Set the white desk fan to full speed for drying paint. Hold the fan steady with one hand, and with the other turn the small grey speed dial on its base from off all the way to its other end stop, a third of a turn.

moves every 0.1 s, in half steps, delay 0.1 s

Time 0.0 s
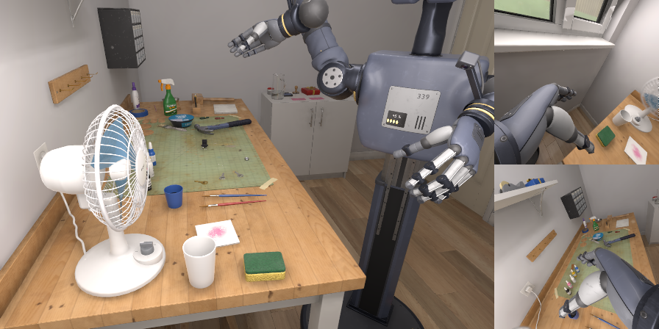C525 R491518481417552479476501597096t515488623i521606624m504606625r487607622l472604602e539479542 L571560377425563519519492598096t515512623i521394624m504394625r487393622l472396602e675564359

hold
Rm500498500
R500500500i498500500m500481499r500489501l500498501 L500500500
Ri496500500m500456485r500458494l502476507
Ri495500500m502445462r502437467l506446496
Rm502460457r503450448l507439468
Ri498500500m502483470l505462455
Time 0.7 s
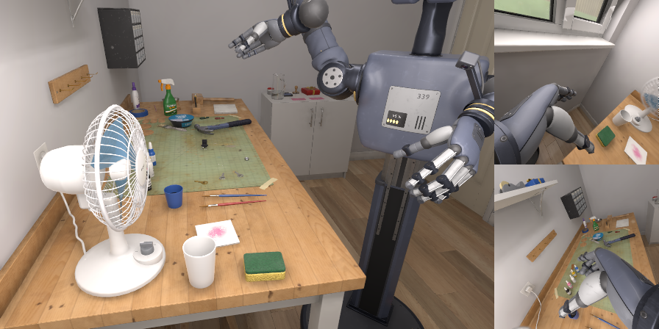C525 R491518481417552479476501597080t515488623i517606624m504560609r488561613l474576609e539479542 L571560377425563519519492598096t515512623i521394624m504394625r487393622l472396602e675564359

Rl501489465
Rm500499494l500501487
Rm500500495r500500498l501500496
Rr500501496l500501496 Lt505497501i501496499m500499500
Rl500501497 Lt529479502i504484493m500489498r499496499
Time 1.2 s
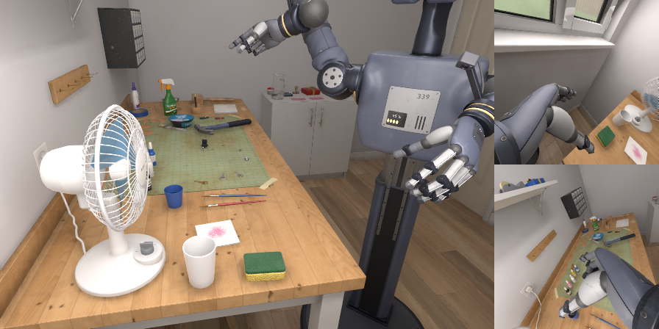C525 R491518481417552479476501597072t515488623i515605624m506543576r490539570l479538563e539479542 L571560377425563519519492598096t515512623i521394624m504394625r487393622l472396602e675564359

Rr500501497l500501498 Lt553446491i509470481m501475493r497484493l495495497
Lt549418470i511466473m501463484r494474487l489491494
Lt526427464i509477479m502467481r492469478l486485487
Lt501454474m501478482r493476479l487487486
Lt493479487i502494493m501488488r496486485l490491489
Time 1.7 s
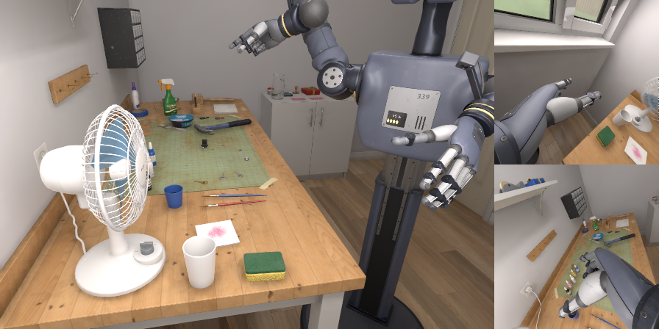C525 R491518481417552479476501597072t515488623i515606624m506544574r490540566l479539560e539479542 L571560377425563519519492598070t575447607i531363604m505361614r483371612l464390598e675564359

Lt494491495i501495493m500494492
Lt497495497r499498498l496496494
R500502500498500500500
R497510493495498497500
R493524486488498489500
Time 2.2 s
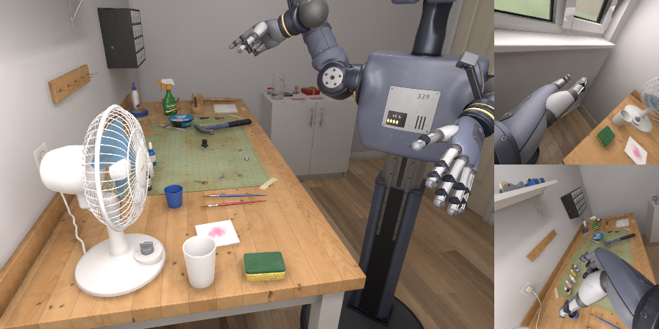C525 R491518481417552479476501597072t515488623i515606624m506544574r490540566l479539560e539479543 L571560377425563519519492598047t569413587i534356596m506346601r477352593l451377583e675564359

R489540475477496483500e475514501
R489558465466496477500e467520501
R491572455458498469500e454528503
R497582444449502459500e444538503
R503590435443506451500e440548504
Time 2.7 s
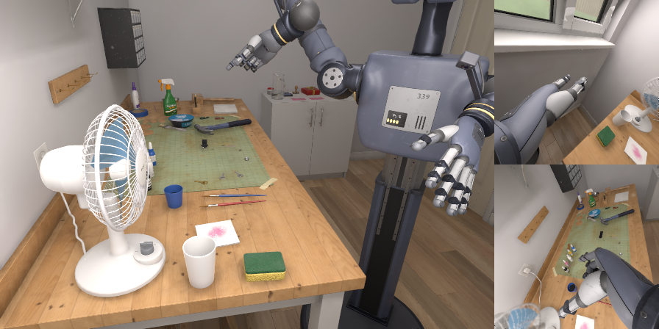C525 R489531473427558463476529593072t515488623i515606624m506544574r490540566l479539560e531483543 L571560377425563519519492598046t569412586i534356597m506346601r477352593l451376582e675564359

R513596427436512444500e436558503
R525594419430520436500e434568503
R535588413427530428500e432578504
R542580409429540418500e432590502
R544566407431548410500e438598501
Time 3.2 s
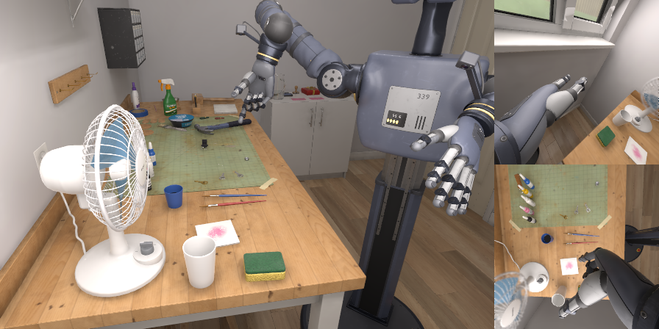C525 R494556451451558436520580557072t515488623i515606624m506544574r490540566l479539560e514499543 L571560377425563519519492598046t569412586i534356597m506346601r477352593l451376582e675564359

R542552407435556403500e444606503
R535538411440562395500e453614502
R524528417447566391500
R508522424454568388500
R489520434460568387500
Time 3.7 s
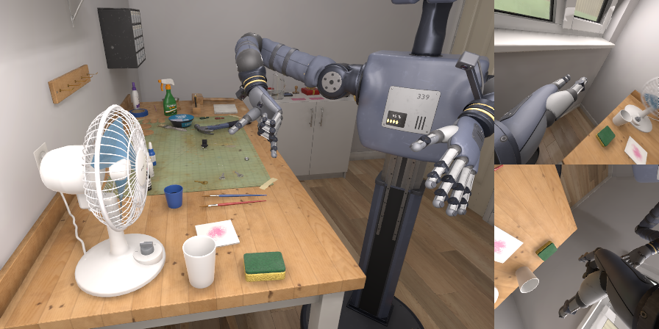C525 R503569427463555425591537482072t515488623i515606624m506544574r490540566l479539560e500526543 L571560377425563519519492598046t569412586i534356597m506346601r477352593l451376582e675565359

R475522444464566388500
R462528455470564391500
R454538466475560397500e510610502
R450546477477556403500
R451552488482552412500
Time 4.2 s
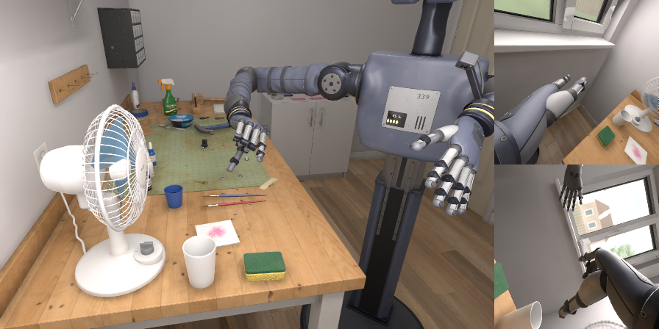C525 R496576414478563425550441436072t515488623i515606624m506544574r490540566l479539560e498555543 L571560377425563519519492598046t569412586i534356597m506346601r477352593l451376582e675564359

R454556496486548421500
R461556500487542434500e521560498
R471552504491534447500e520550500
R476544505493528458500e516538499
R482534507496520471500
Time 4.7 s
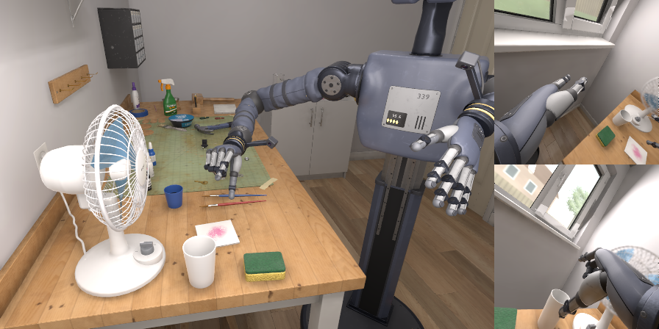C525 R486591412491562422474423441072t515488623i515606624m506544574r490540566l479539560e504574543 L571560377425563519519492598046t569412586i534356597m506346601r477352593l451376582e675564359

R491520504497512483500
hold
hold
hold
hold
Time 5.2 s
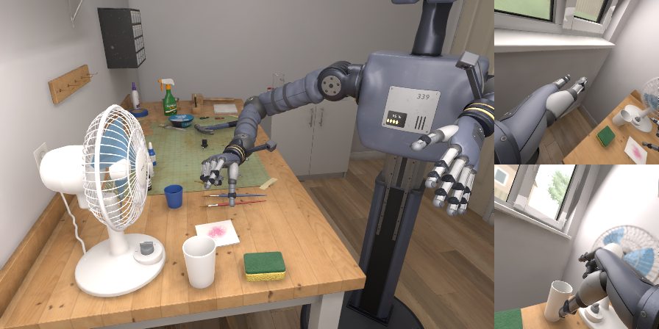C525 R483596413492562422457427447072t515488623i515606624m506544574r490540566l479539560e506578543 L571560377425563519519492598046t569412586i534356597m506346601r477352593l451376582e675565359

R500500500499502496500t500503501i500497501 L482496507494506501500
R498504500500508490500t500511502i500489502 L461492512489514502500
R492508498501512484500t500511501i500489501 L439488516483520503500
R488512499502514480500t500512500i500487500 L426486519479524504500
R485514501503516478500t500510500i500489500 L419486524477526503500
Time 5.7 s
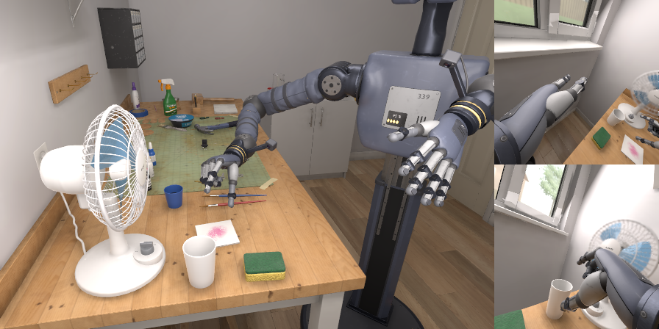C525 R482597413492562422447431450055t515499625i515594626m506544574r490540566l479539560e505577542 L561558380426564522530502595046t569412586i534356597m506346601r477352593l451376582e669565358

R485518503505518478500t500511500i500488500 L419486526477526503500
R483520505504518480500t500513500i500488500 L419486526477526503500
R479522504504518480500t500511500i500494500 L419484526476526505500
R475522503506518481500t500508500i500495500 L419486528476526505500
R474524505506516481500t500502500 L417488527476526505500
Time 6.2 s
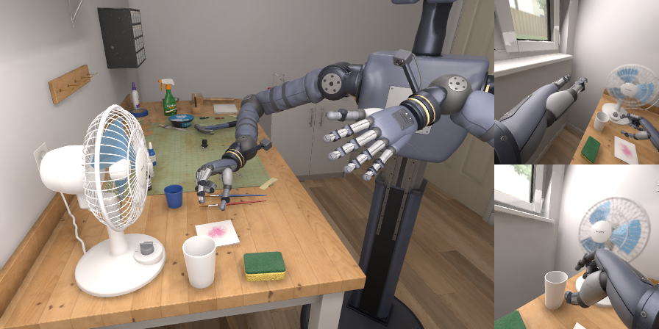C525 R478601414493566425429444458031t515514625i515578625m506544574r490540566l479539560e503576540 L542555387430566525550521584046t569412586i534356597m506346601r477352593l451376582e651563358

R473526504506516479500t500502500 L415488527479526504500
R473526502506516479500t500503499i500495499m500500499 L415486527479526504500
R471526502506516479500t500501500i500499500m501500500 L412488529476526505500
R469526502506516479500m500500501e491500484 L410490528476526505500
R465524499505516478500m500500501e492502480 L408492530476526505500
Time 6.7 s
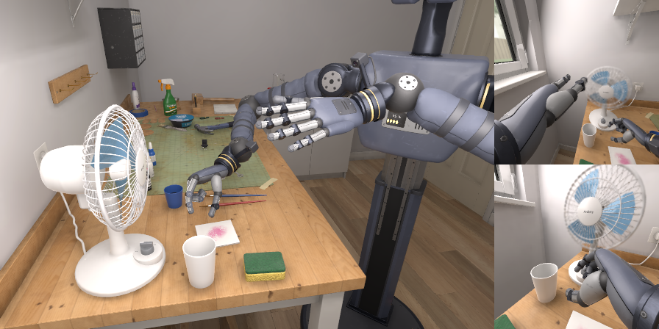C525 R470609415495571430413463468025t515519624i516574625m507543574r490540566l479539560e501576537 L516551396434570528569541560046t569412586i534356597m506346601r477352593l451376582e634558362

R464522495503516478500e492506478 L404492529479526504500
R465522493501514478500e495510476 L402492529479526504500
R463520490499514477500e495510474 L402494529479524504500
R462516484497514477500 L400498528481522504500e425448548
R461512482496512479500e496510481 L402502527485520505500e427430556
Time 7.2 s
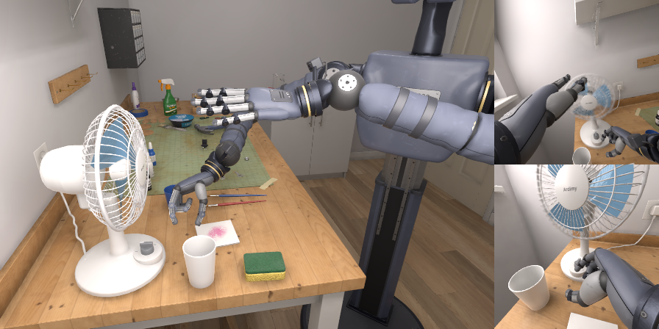C525 R460615413501572431403483481026t515518625i516575625m506543575r490540566l479539560e499577531 L490550404439574528579552533046t569412586i534356597m506346601r477352593l451376582e615548370

R465508480494510480500 L412504518489514504500e432434561
R471504482493508484500 L425502509491508502500
R479502485494506489500 L444502505495504503500
R486500489496504491500 L461504500
R493498492 L480504498
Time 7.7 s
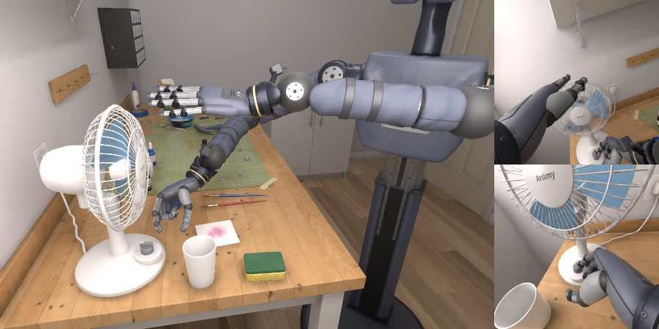C525 R452617409507568427401497488026t515518625i516575625m506543575r490540566l479539560e498580524 L470551409440575528580556519046t569412586i534356597m506346601r477352593l451376582e598536386

R498498498
hold
hold
hold
hold
R485504503
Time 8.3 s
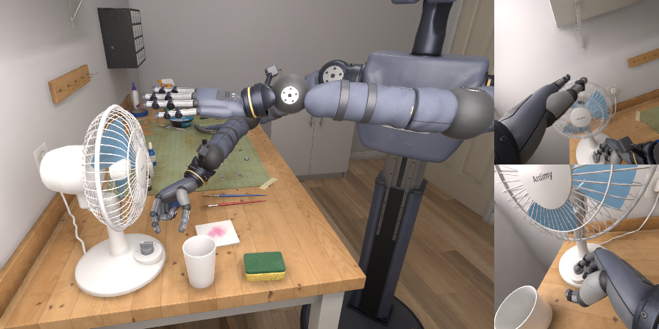C525 R452617408507567426401498489026t515518625i516575625m506543575r490540566l479539560e498581523 L469552408440575528580557520046t569412586i534356597m506346601r477352593l451376582e596538389

R468508508
R455514509
R450520504
R455524491500502500500
R463528480
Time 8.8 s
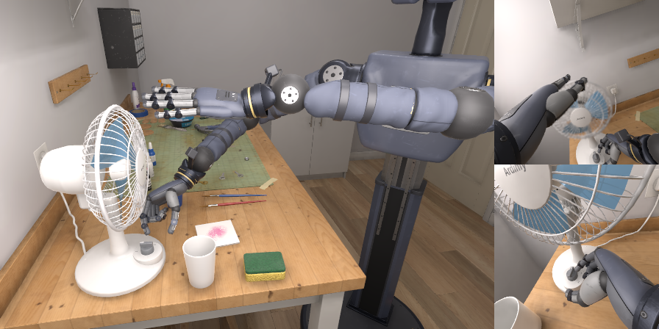C525 R443620410507567426401498489026t515518625i516575625m506543575r490540566l479539560e497580521 L469552408440575528580557520046t569412586i534356597m506346601r477352593l451376582e596538389

R479526473
R491518474t500505500i500496500
R500510482t500506500i500495500
R502504490t500506500i500495500
Rt500505500i500495500
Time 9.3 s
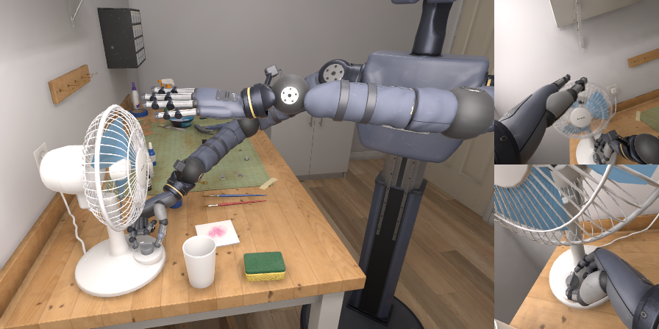C525 R437626404507567426401499489022t515521625i516573626m506543575r490540566l479539560e497584512 L469552408440575528580557520046t569412586i534356597m506346601r477352593l451376582e596538389

R500500498t500505500i500495500
Rt500500499i499495500
R498500500i499497500
Rt501515496i501488496m500500498r500500499l500500499
Rt503529491i504477491m500500497r500500497l500500497
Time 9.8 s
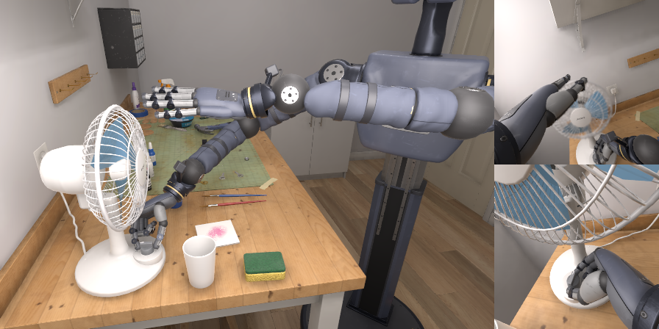C525 R437626403507567426401498490016t515524624i515567626m506543575r490540566l479539560e497584511 L469552408440575528580557520046t569412586i534356597m506346601r477352593l451376582e596538389

Rt504538485i506469485m500500497l501500497
Ri506470486m500500497r500500497
R500498500t504536486m500500497r500500497l501501498
Rm500500497l500500498
R500498500i506469486m500500497r500500497l500500498
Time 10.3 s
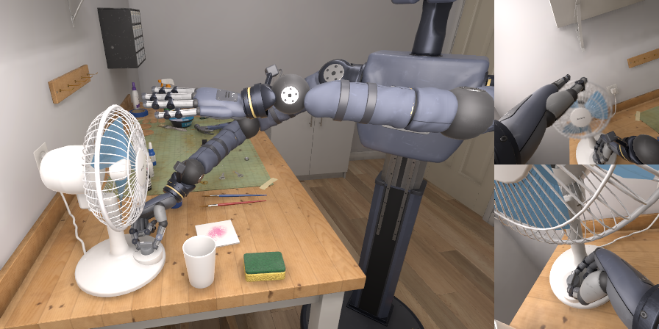C525 R438626403507567426401498490013t515527624i515564625m506544570r490540562l479540556e497584511 L469552408440575528580557520046t569412586i534356597m506346601r477352593l451376582e596538389

R506498499m500500497r500500497l500500498
R512498501
R525498499m500500497r500501497l500501498
R539498500
R549498500t504529488i507465485m500500497
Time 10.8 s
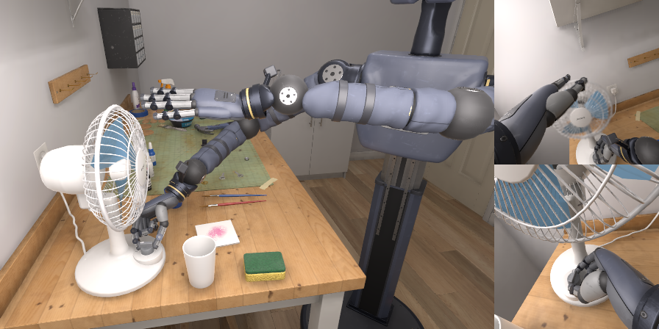C525 R439626404506567426400498490010t515532624i514570626m507544565r491541558l479540552e498585513 L468552408440575528580556520046t569412586i534356597m506346601r477352593l451376582e596538389

R553500499t504525489i507462484m500501498r499501499l500501499
R550500496500498498500
R546500495t505525488r499501499l500501499
R534500495498498498500
Rt505528487i507462485r500501499
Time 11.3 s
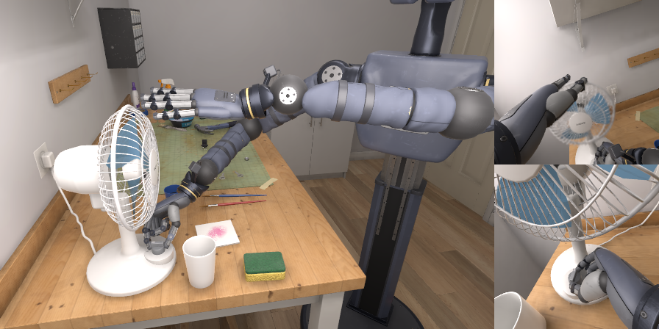C525 R447626404505567426400498491009t514534623i514572626m507545563r490542556l478542551e500588516 L468552408440575528580557520046t569412586i534356597m506346601r477352593l451376582e596538389

L502498500
hold
L502500500i500501501m500501501r501504505l501503504
R498498498e491488496 L498506500i500499499m500499499r500502503l500502502
R486500499502498498500 L494516501i500497497m500497496r500500499l499500500
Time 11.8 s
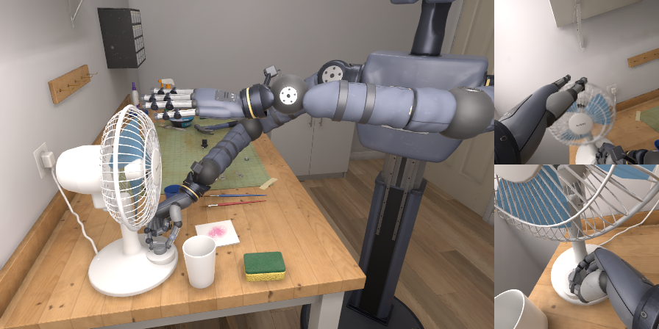C525 R447626404505567426400498491009t514534623i514571625m507545563r490543556l478542551e501588516 L468552408440575528580557520044t569412586i534358599m506348604r477354596l451378584e596538389

R486498499 L489522502t498498500i500498497m500498497r500501501l500501501
Ri506468487 L486526499t496497499i500501500m500501500r500502503l501503504
L488524499r501504505
L492518500t499499500
Ri506471488 L496508497t498499499m500498497
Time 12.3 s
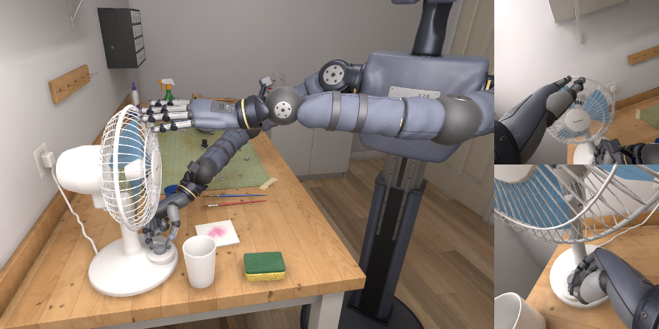C525 R446626404506568427400499490012t514529624i515567625m507545563r490543556l478542551e499586515 L466558409440575528580557520040t565409585i534360600m506350606r478357600l452380587e593542392

L498504498i500498497r500503503l500501501
L500504498t499500500m500498497r500503503
L500504500t497498499r500503503
L498504500r500503503l501501501
L498506500m500497497
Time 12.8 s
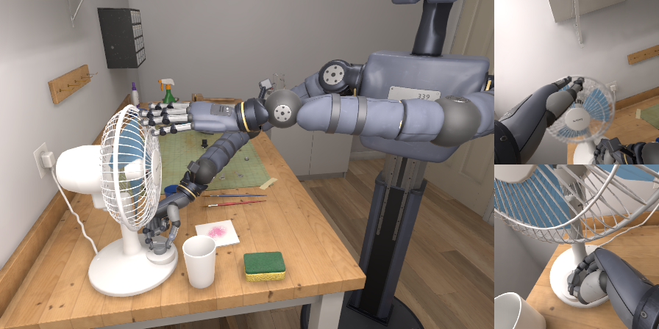C525 R446626404506568427400498490012t514529624i515567625m507545563r490543556l478542551e499586515 L466559409440575528580557520037t562408585i533361601m506351607r478359602l452381589e593543392

L498506500500500498500r500503503l501501501
Lt499500500l500502502
Lm500500499l500502502
Ll500502502
R494500499500502500500 Lm500501501l500502502
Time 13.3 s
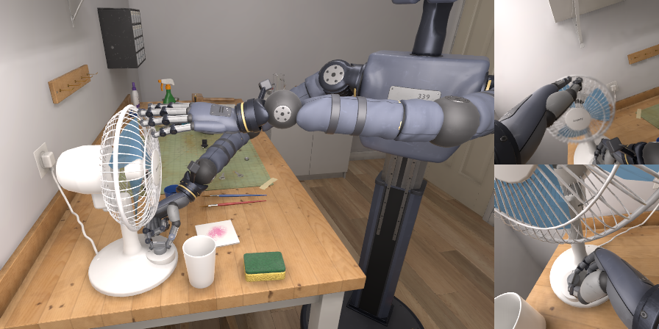C525 R446626404506568427400498490012t514529624i515567625m507545563r490543556l478542551e499586515 L466559408440575528580557520037t560406584i533361601m506349605r479359602l453384591e593543392

R496500499502510500500 Lm500505505
R498498498508520500500 Ll501502501
R498498498512528501500
R498498498512534501500 Lm500504504r500504504l501502501
R498498498513538499500 Ll501504503
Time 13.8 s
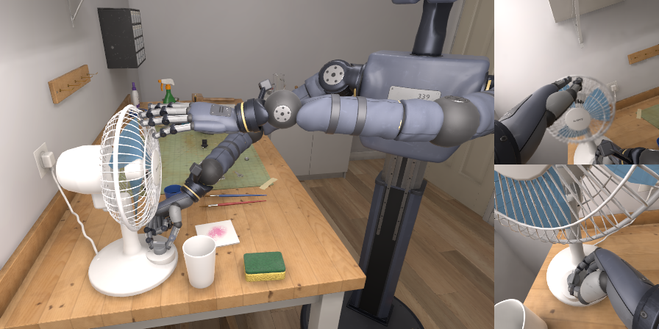C525 R446626404496572431400499505012t514529624i515567625m507545563r490543556l478542551e501589512 L466559408439575528580557520035t560407584i533361601m506353609r479359602l454387593e593543392

R498498498513538499500 Lr499504503l501504504
R498498498511538498500 Lr499503503l501504503
R498498498511538496500 Lm500502502l501503502
R498498498511538496500t506534485i505471489e508506440 Lt508505502i500502502m500500499r499502502l498493494
R498498498509538496500
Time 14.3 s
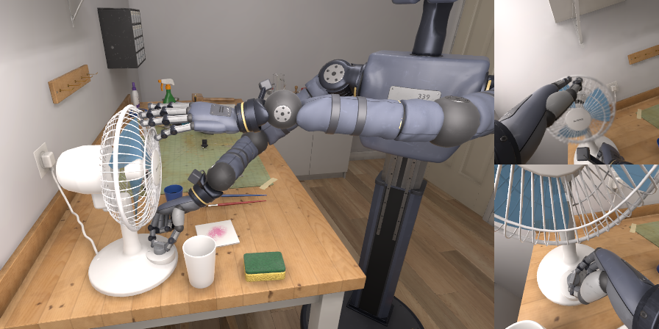C525 R447626403478578442406500534012t513529624i515567625m507545563r490543556l478542551e504595500 L466559408439575528579557520035t560407584i533361601m506353609r479360603l455393598e593543392

R497498495507538495500 Lt507505502
R495498495507538497500i498469487 Lr499503503
R495498495507540497500t509533486 Lm500501501r500504503
R495500497507540497500 Lr500505504
R496500499505540497500t512533485 Lm499501502
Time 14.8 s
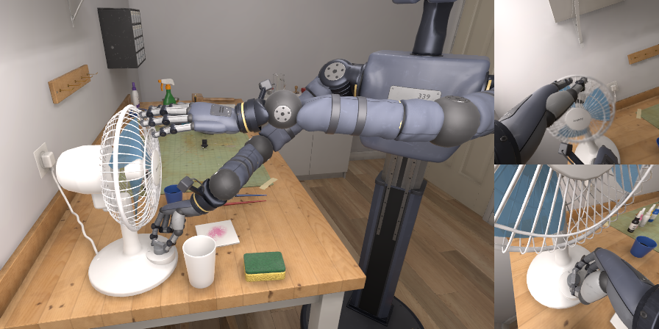C525 R447626403463583458426501567011t510530623i519567626m507545563r490543556l478542551e507596484 L466559408439575528580557520039t568412586i533364605m506353608r479360602l453384591e593543393

R496500499505538497500 Lr499505504
R496500499502536498500 Lr499505504
R496500499502530498500t509527490i501474491 Lr499505505
R496498499500518500500t503511497i500490498 Lr499505505
R496498501500508500500t499500500i501501500 Lm500502501
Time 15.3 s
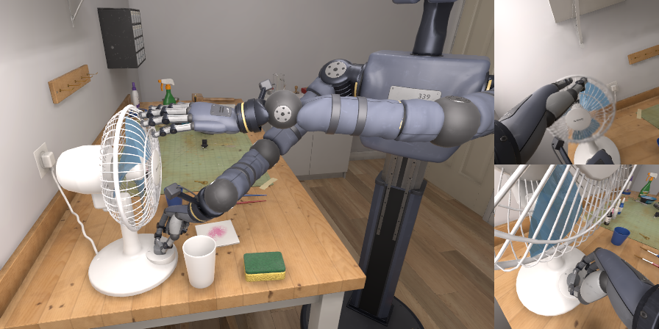C525 R447626402455585473448500586012t513529624i517568626m507545563r490543556l478542551e511593469 L466559408439574528579557520039t569412586i533364605m505353609r479361603l453384591e593543392

R495500503t499498500i501502500
R496502501t500498500i501503500 Lr498506505
Rt501498499i501504500 L500506502501502496500m500501501
Rt502492500i499506500m500499505r500498503l500499501
R498504502500494500500t504491500i498504500m500499506r500498506l501498505
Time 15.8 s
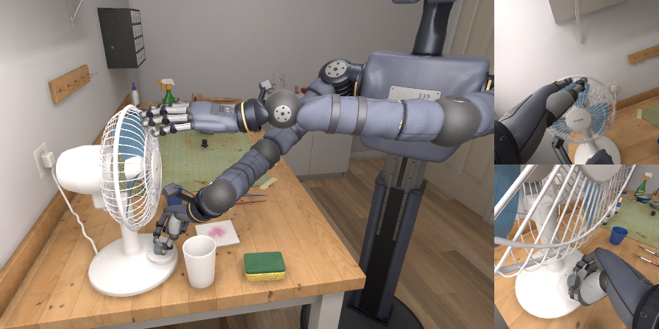C525 R446625403454585473450500587019t512524624i518572626m507545563r490542556l478542551e512593467 L466559408439575527579558519038t569412586i533364605m505354609r478361604l453384591e593543392

R498504502500488500500t503494501m500500506r500499504l500498504e490502520
R497504504500480500500t501499500i498500499m500500506r500501505l501498504 Lr499506505
R497502504500470502500t500501500m500500505r500500505l501499504
R497504504497464504500 L499506504
R495502503497464504500r500499503l500500503 Lm500500501
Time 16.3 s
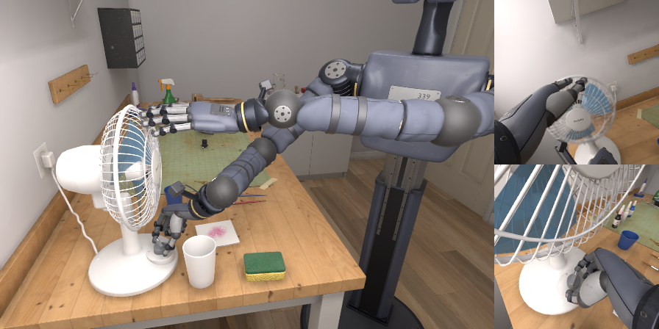C525 R446626403459584465435500576026t515518624i515574625m507544573r490541564l479539558e509594474 L466559408439574527579558519038t569412586i533364605m505354609r478362604l453384591e593543392

R495502503497464504500m500500501 Lr500506505
R495502503495464503500
R495502503493466503500 Lm500501500
R495502503493466505500e483494560 Li500499498m500497497
R495502503493464505500 Lm500498498
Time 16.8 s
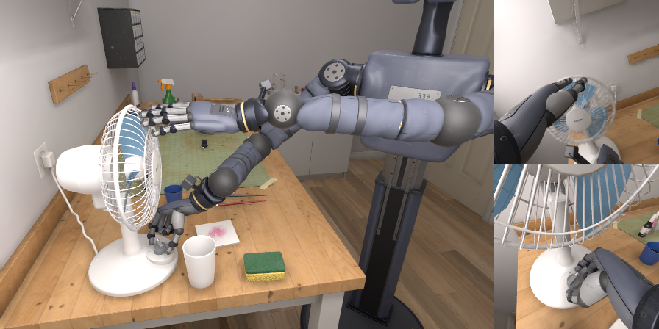C525 R446626403470581450414500551026t515518624i515575625m507544574r490540566l478539560e506596490 L466559408439575527579558519039t569412586i533364605m505353610r478362604l453384591e593543392

R495502503493464503500 Lm500501500
R495502503491466502500 Li500499498m500502501
R495502503489466504500 Lm500501501
R495502503489466504500 Li500497496
R493502503487466501500 Li500498498
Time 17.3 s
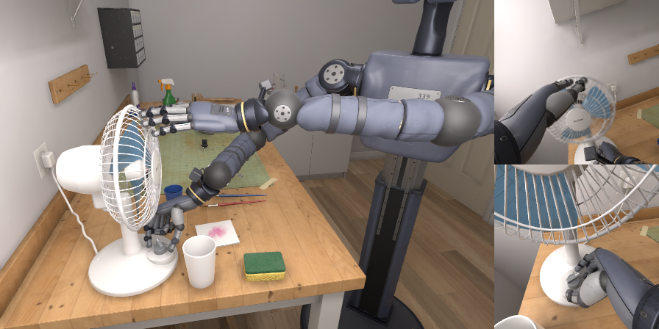C525 R446626403485576437402499521026t515518624i515575625m507544574r490540566l478539560e503594504 L466559408439575527579558520038t569412586i532367608m505353609r478362604l453384591e593543392

R493502503487466501500
R493504505487468501500
R493502503488472499500
R496502501488476498500 Li500498498
R496502501492484498500 Lr500506506
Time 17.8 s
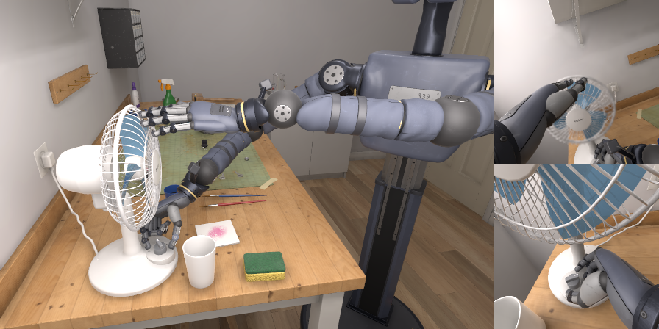C525 R445626404504568427400498492026t515518624i515575625m507544574r490540566l478539560e500588514 L466559408439575527579558520037t569412586i532367608m505353609r478362604l453384591e593543392

hold
Li501498498
Lr500506505
Lr500505504
hold
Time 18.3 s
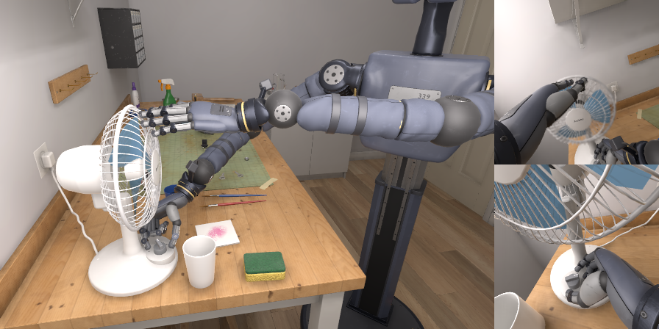C525 R445626404508566426401499488026t515518624i515575625m507544574r490540566l478539560e499586515 L466559408439574527579558520037t569412586i532368609m505353609r478362605l453384591e593543392

hold
R498502500 Lr500506505
hold
hold
hold
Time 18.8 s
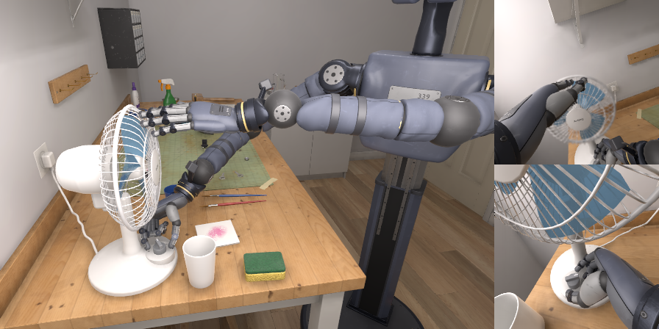C525 R445626404508566426401499488026t515518624i515575625m507544574r490540566l478539560e499586515 L466559408439575527579558519037t569412586i533368609m505353609r478362605l453384591e593543392

R498502500
R496502499t501504500i500497500 L500506502r500505504
Ri500496500
Rt500504500 Lr500502501
Rt500504500i500497500 Lr500501501
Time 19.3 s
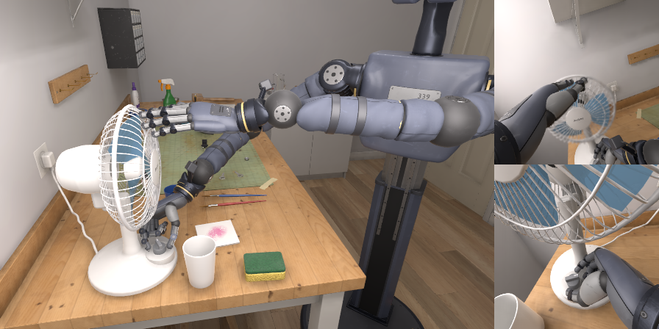C525 R445626404508566426401499488022t515521624i515572625m507544574r490540566l478539560e499586515 L466559408439575528580557520037t569412586i533368609m506352609r479365607l453384591e593543392

Ri500497500 Lm500501500r500501501
Rt500503500i500497500 Lr499501500
Rt500499500i500497500 Lr499500500
Ri500497500 Lr499500500
Ri500497500
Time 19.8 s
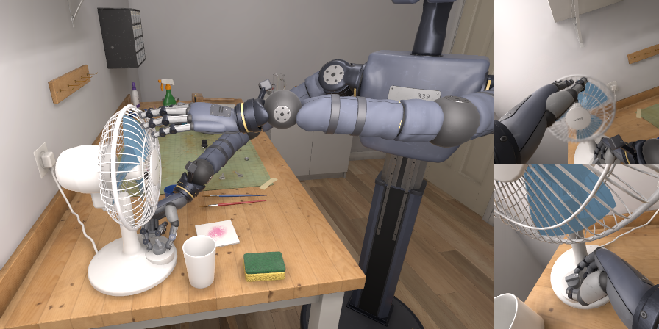C525 R445626404508566426401499488018t515523624i515568625m507544574r490540566l478539560e499586515 L466559408440575528580557520037t569412586i533368609m506352608r478364606l453384591e593543393

Ri500496500 Lm500502502r499500500
Rt500506499i500495499
Rt501520495i502483494m500500497r500500498l501501498 Lm500503503r499499499
Rt503531490i505472488r500500497
Rt504533488i506469486m500500497r500500497l501500497
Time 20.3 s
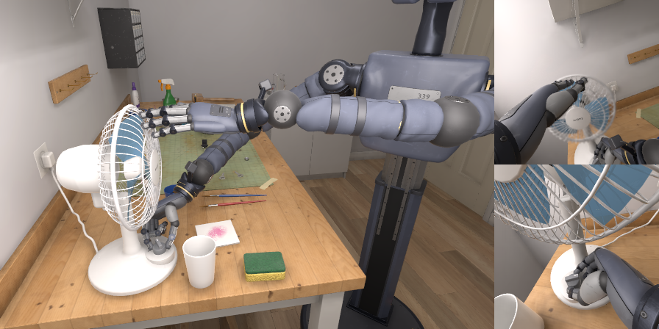C525 R445626404508566426401499488015t515525624i515565625m507544573r490540566l479539559e499586515 L466559408440575528580557520037t569412586i533368609m506352608r478363606l453384591e593543392

Rt504534487i506469486m500500497r500500497l500500497 Lm500503503r499498499
Rm500500497r500500497
R500500500500502500500m500500497r500500497l500500498 Lr500498498
R500500500504506501500m500500497r500500497l501501498 Lm500504504r500499498
R500500500506514501500e504508493 Lr500501500
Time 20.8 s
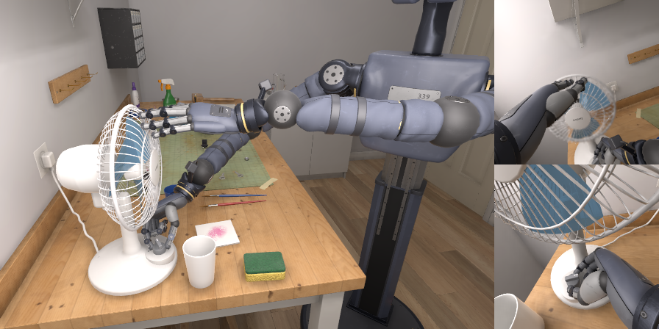C525 R445626404508567426401499489013t515526624i515564625m507544568r490540560l479539555e499586515 L466559408440575528580557520037t569412586i533368609m506352608r478363606l453384591e593543392

R502500498508522500500m500500497r500501497l500501498 Lr500501500
R502500498510528500500 Lm500504504r499496494
R502500498512532501500i506468485m500500497l500501498 Lr499494493
R502498498515534499500 Lr499493492
R505498497513536497500m500501498r500501499l500501499 Li500498497m500505504r500495492
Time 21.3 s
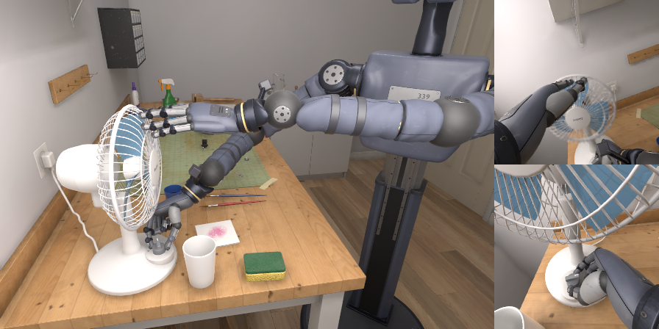C525 R445626404491573432401499512013t515527624i515565625m507544564r490541557l479541552e502591510 L466559408440575528580557520037t569412586i533368609m505352608r478364607l453384591e593543393

R505498497511538496500
R505500497511536496500 Lr500497493
R503500496511536496500r499502499 Li500498498m500506505r500499499
R503500496509536496500 Li500498498r500503504
R503500495509538496500t504530489i506471488 Li500498498r501505507
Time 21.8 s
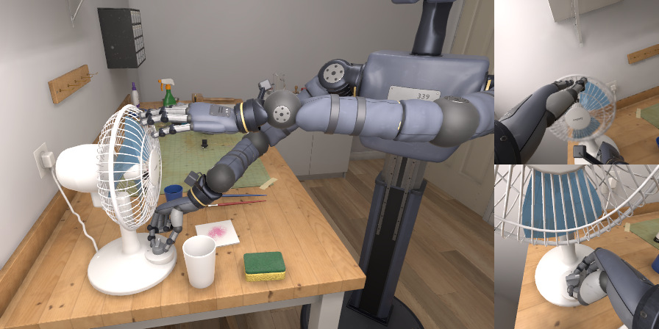C525 R445626404473580446410500544013t515526624i515564625m507545562r490543556l478542551e505596497 L465559408440575528580557520037t569412586i532369610m505352608r478359599l453384591e593543393

R503500495507538495500t504533487i506468485e509498437 Li501494494r500503504
R505500495505538495500t504530489i506471488 Lm501506506r500500501
R505500495505536495500t504533487i506468485 Lm501507506
R505500495505536495500 Li500498498m501507507
R503500496503532496500 Li500498498m500507507
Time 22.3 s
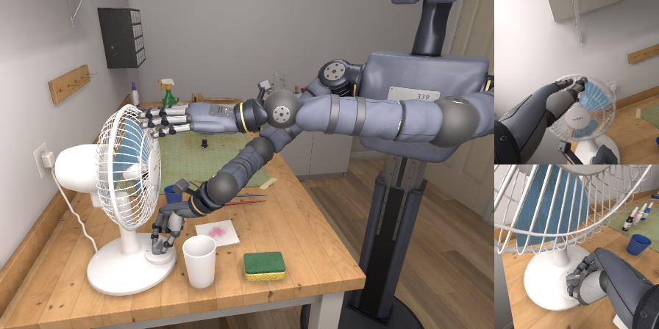C525 R446626403462583460428500570013t515527624i515565625m507545562r490543556l478542551e508596481 L465559408440575528580557520038t569412586i533367607m506352608r478362604l453384591e593543393

R503500496503528496500 Lm500507507
R501500496500522498500 Li500498498m500507506
R500500498500516498500t504529489i505471487 Lm500508506
Rt505532487i505468485
R502502500500504500500t506529489i505471487 Li501498498
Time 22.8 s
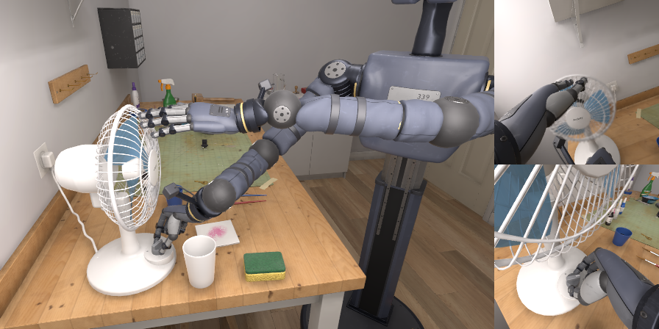C525 R446626403455585472447501585013t513527624i515565625m507545562r490543556l478542551e511594469 L465559408440575528580557520037t569412586i532368609m506353609r478362604l453384591e593543393

R502502500500502500500t507532487i506468485
hold
Li500498498
Rt503521493i502478492 L504500503i501491490m501500500r499494494l498495494
R502498500t501505499i501494499 L512488502i502485484m501495494r499490489l498492491
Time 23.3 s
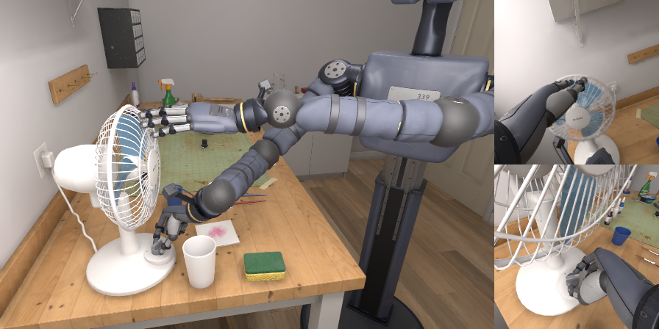C525 R446626403455585472448501585013t514527624i517565625m507545562r490543556l478542551e511594468 L465559408440575528580557520037t569412586i532368609m505353608r478361604l453384591e593543393

Rt500499500i500501500 L526474501m501493493l498493492
Rt500498500i501502500 L546462497m500492491
Rt500497500i500503500 L564464497
R500498500t500494500i500505500m500500501r500499501l500500501 L574470497
R500496502t501488500i499513500m500499505r500498504l501498503 L576478500
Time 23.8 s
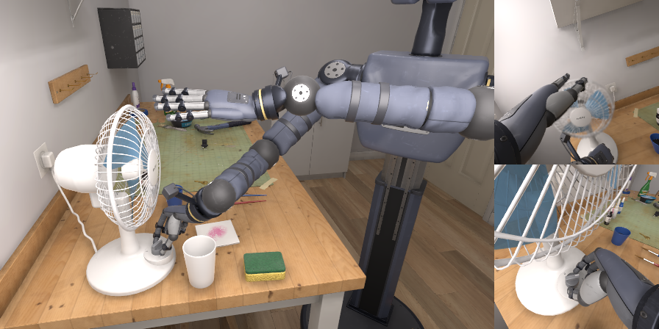C525 R446626403455585472448501585017t514524624i517568625m507545562r490543556l478542551e511594468 L474553408440575528580556519047t569412586i534355594m506345601r477352593l451376582e601536383

R502494511500498500500t501490500i499510500m500499506l500499503 L576486500
R506490522500494500500i499507500m499500506r500499506l500498505 L576490500
R511482533500490500500t500499501i499502500m499500506r500499505l500499503 L576494500
R522472541500486500500m500500505r500499504l500500503 L573496501
R538462543500482500500m500499504r500500502l501500502e483510572 L565498501
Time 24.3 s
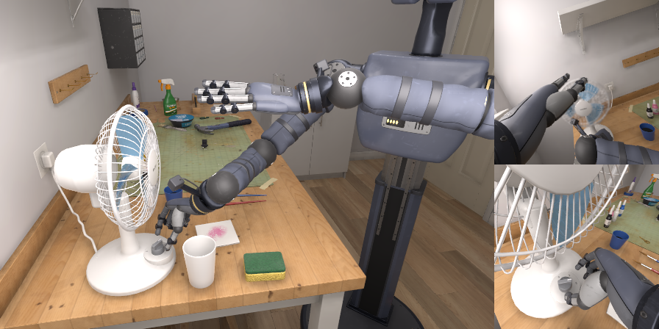C525 R448623408457585470443501582034t515513624i515580626m506544571r490540563l478539557e510595475 L496549407440575528580557520047t569412586i534354594m506346601r477352593l451376582e617535369

R549458537500478500500r500500502 L555498501
R558456526500478500500m500500501r500500502 L541500500
R563456513500480500500l500500501 L527502499
R563454501500480500500 L513500499
R560454496502482498500t501494500i500506500 L504500499m500497496
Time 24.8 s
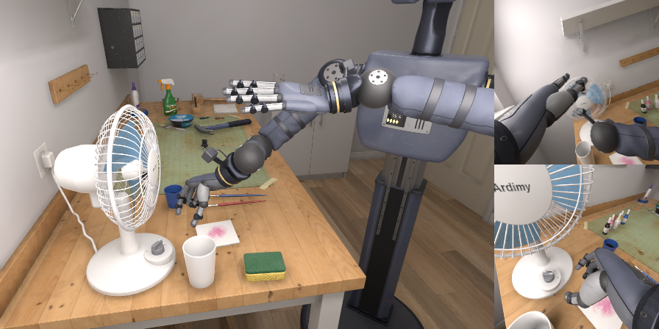C525 R463611415463584462429500570033t515514625i515580626m506544574r490540566l478540559e507598490 L508549407440575528580556520047t569412586i534354594m506346601r477352593l451376582e628537363

R555452493500482500500t501486500i500514500e519518486
R548454494500484500500t500480499i500518500e577564457
R542458503500488500500t500480498i500519498e607578439
R537460508502490500500e598558441
R529464508502492500500e569532451
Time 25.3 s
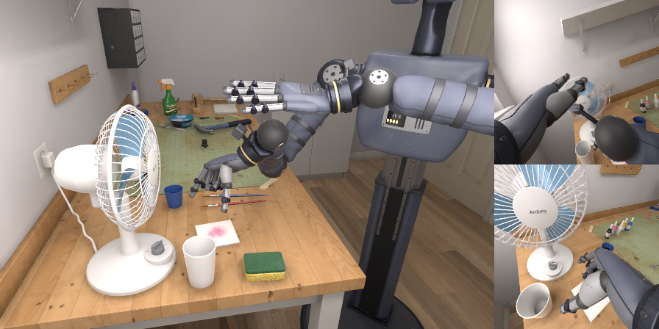C525 R476599414469585457419501559068t515491624i515603625m506544574r490540566l478540559e520608483 L508549407441575528580556519048t569412586i534354594m506344599r477352593l451376582e628537363

R519472506500494500500e549516463
R509484504e529508478
hold
hold
R500500500
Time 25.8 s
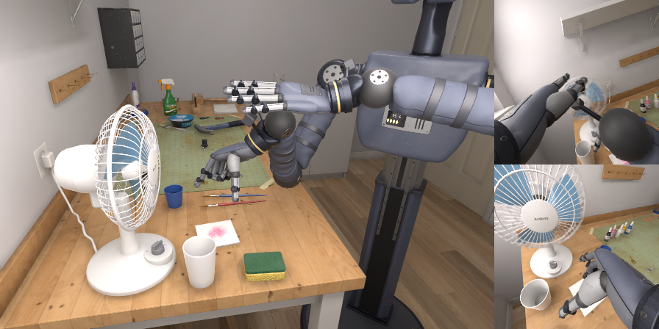C525 R480594415471585456417501556072t515488623i515605624m506544574r490540566l478540559e531612475 L508549407441575528580556519048t569412586i534354594m506344599r477352593l451376582e628537363

hold
hold
R502498500
L500500500
R502498500
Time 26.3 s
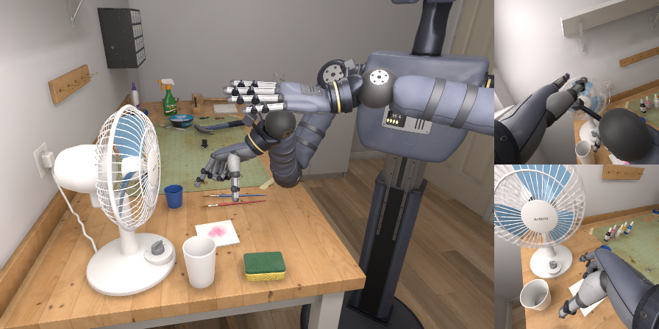C525 R480594415471585456417500556072t515488623i515605624m506544574r490540566l478540559e531612475 L508549407441575528580556519048t569412586i534354594m506344599r477352593l451376582e628537363

hold
hold
hold
hold
hold
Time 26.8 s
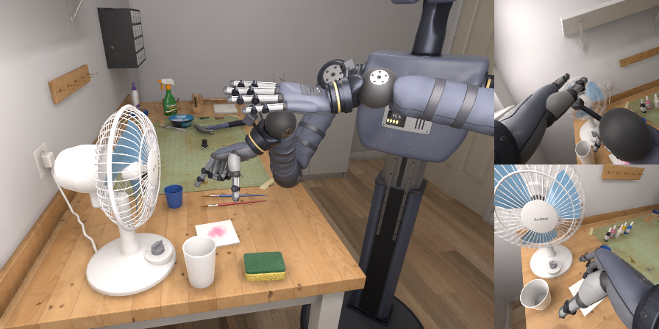C525 R480594415471585456417500556072t515488623i515605624m506544574r490540566l478540559e531612475 L508549407441575528580556519048t569412586i534354594m506344599r477352593l451376582e628537363

hold
hold
hold
hold
hold
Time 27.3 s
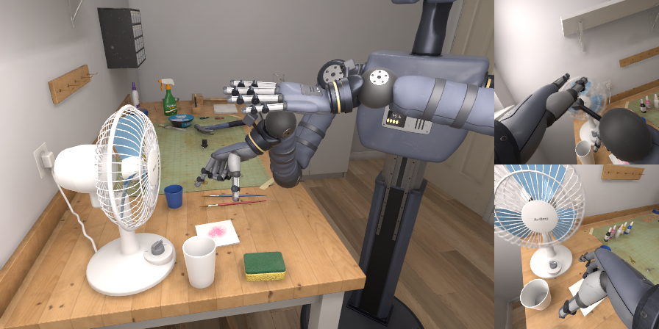C525 R480594415471585456417500556072t515488623i515605624m506544574r490540566l478540559e531612475 L508549407441575528580556519048t569412586i534354594m506344599r477352593l451376582e628537363

hold
hold
hold
hold
hold
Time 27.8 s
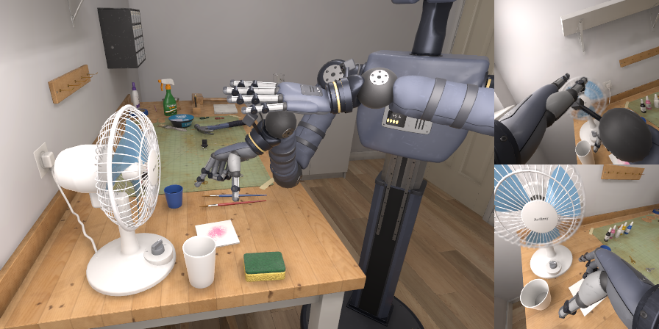C525 R480594415471585456417500556072t515488623i515605624m506544574r490540566l478540559e531612475 L508549407441575528580556519048t569412586i534354594m506344599r477352593l451376582e628537363

done
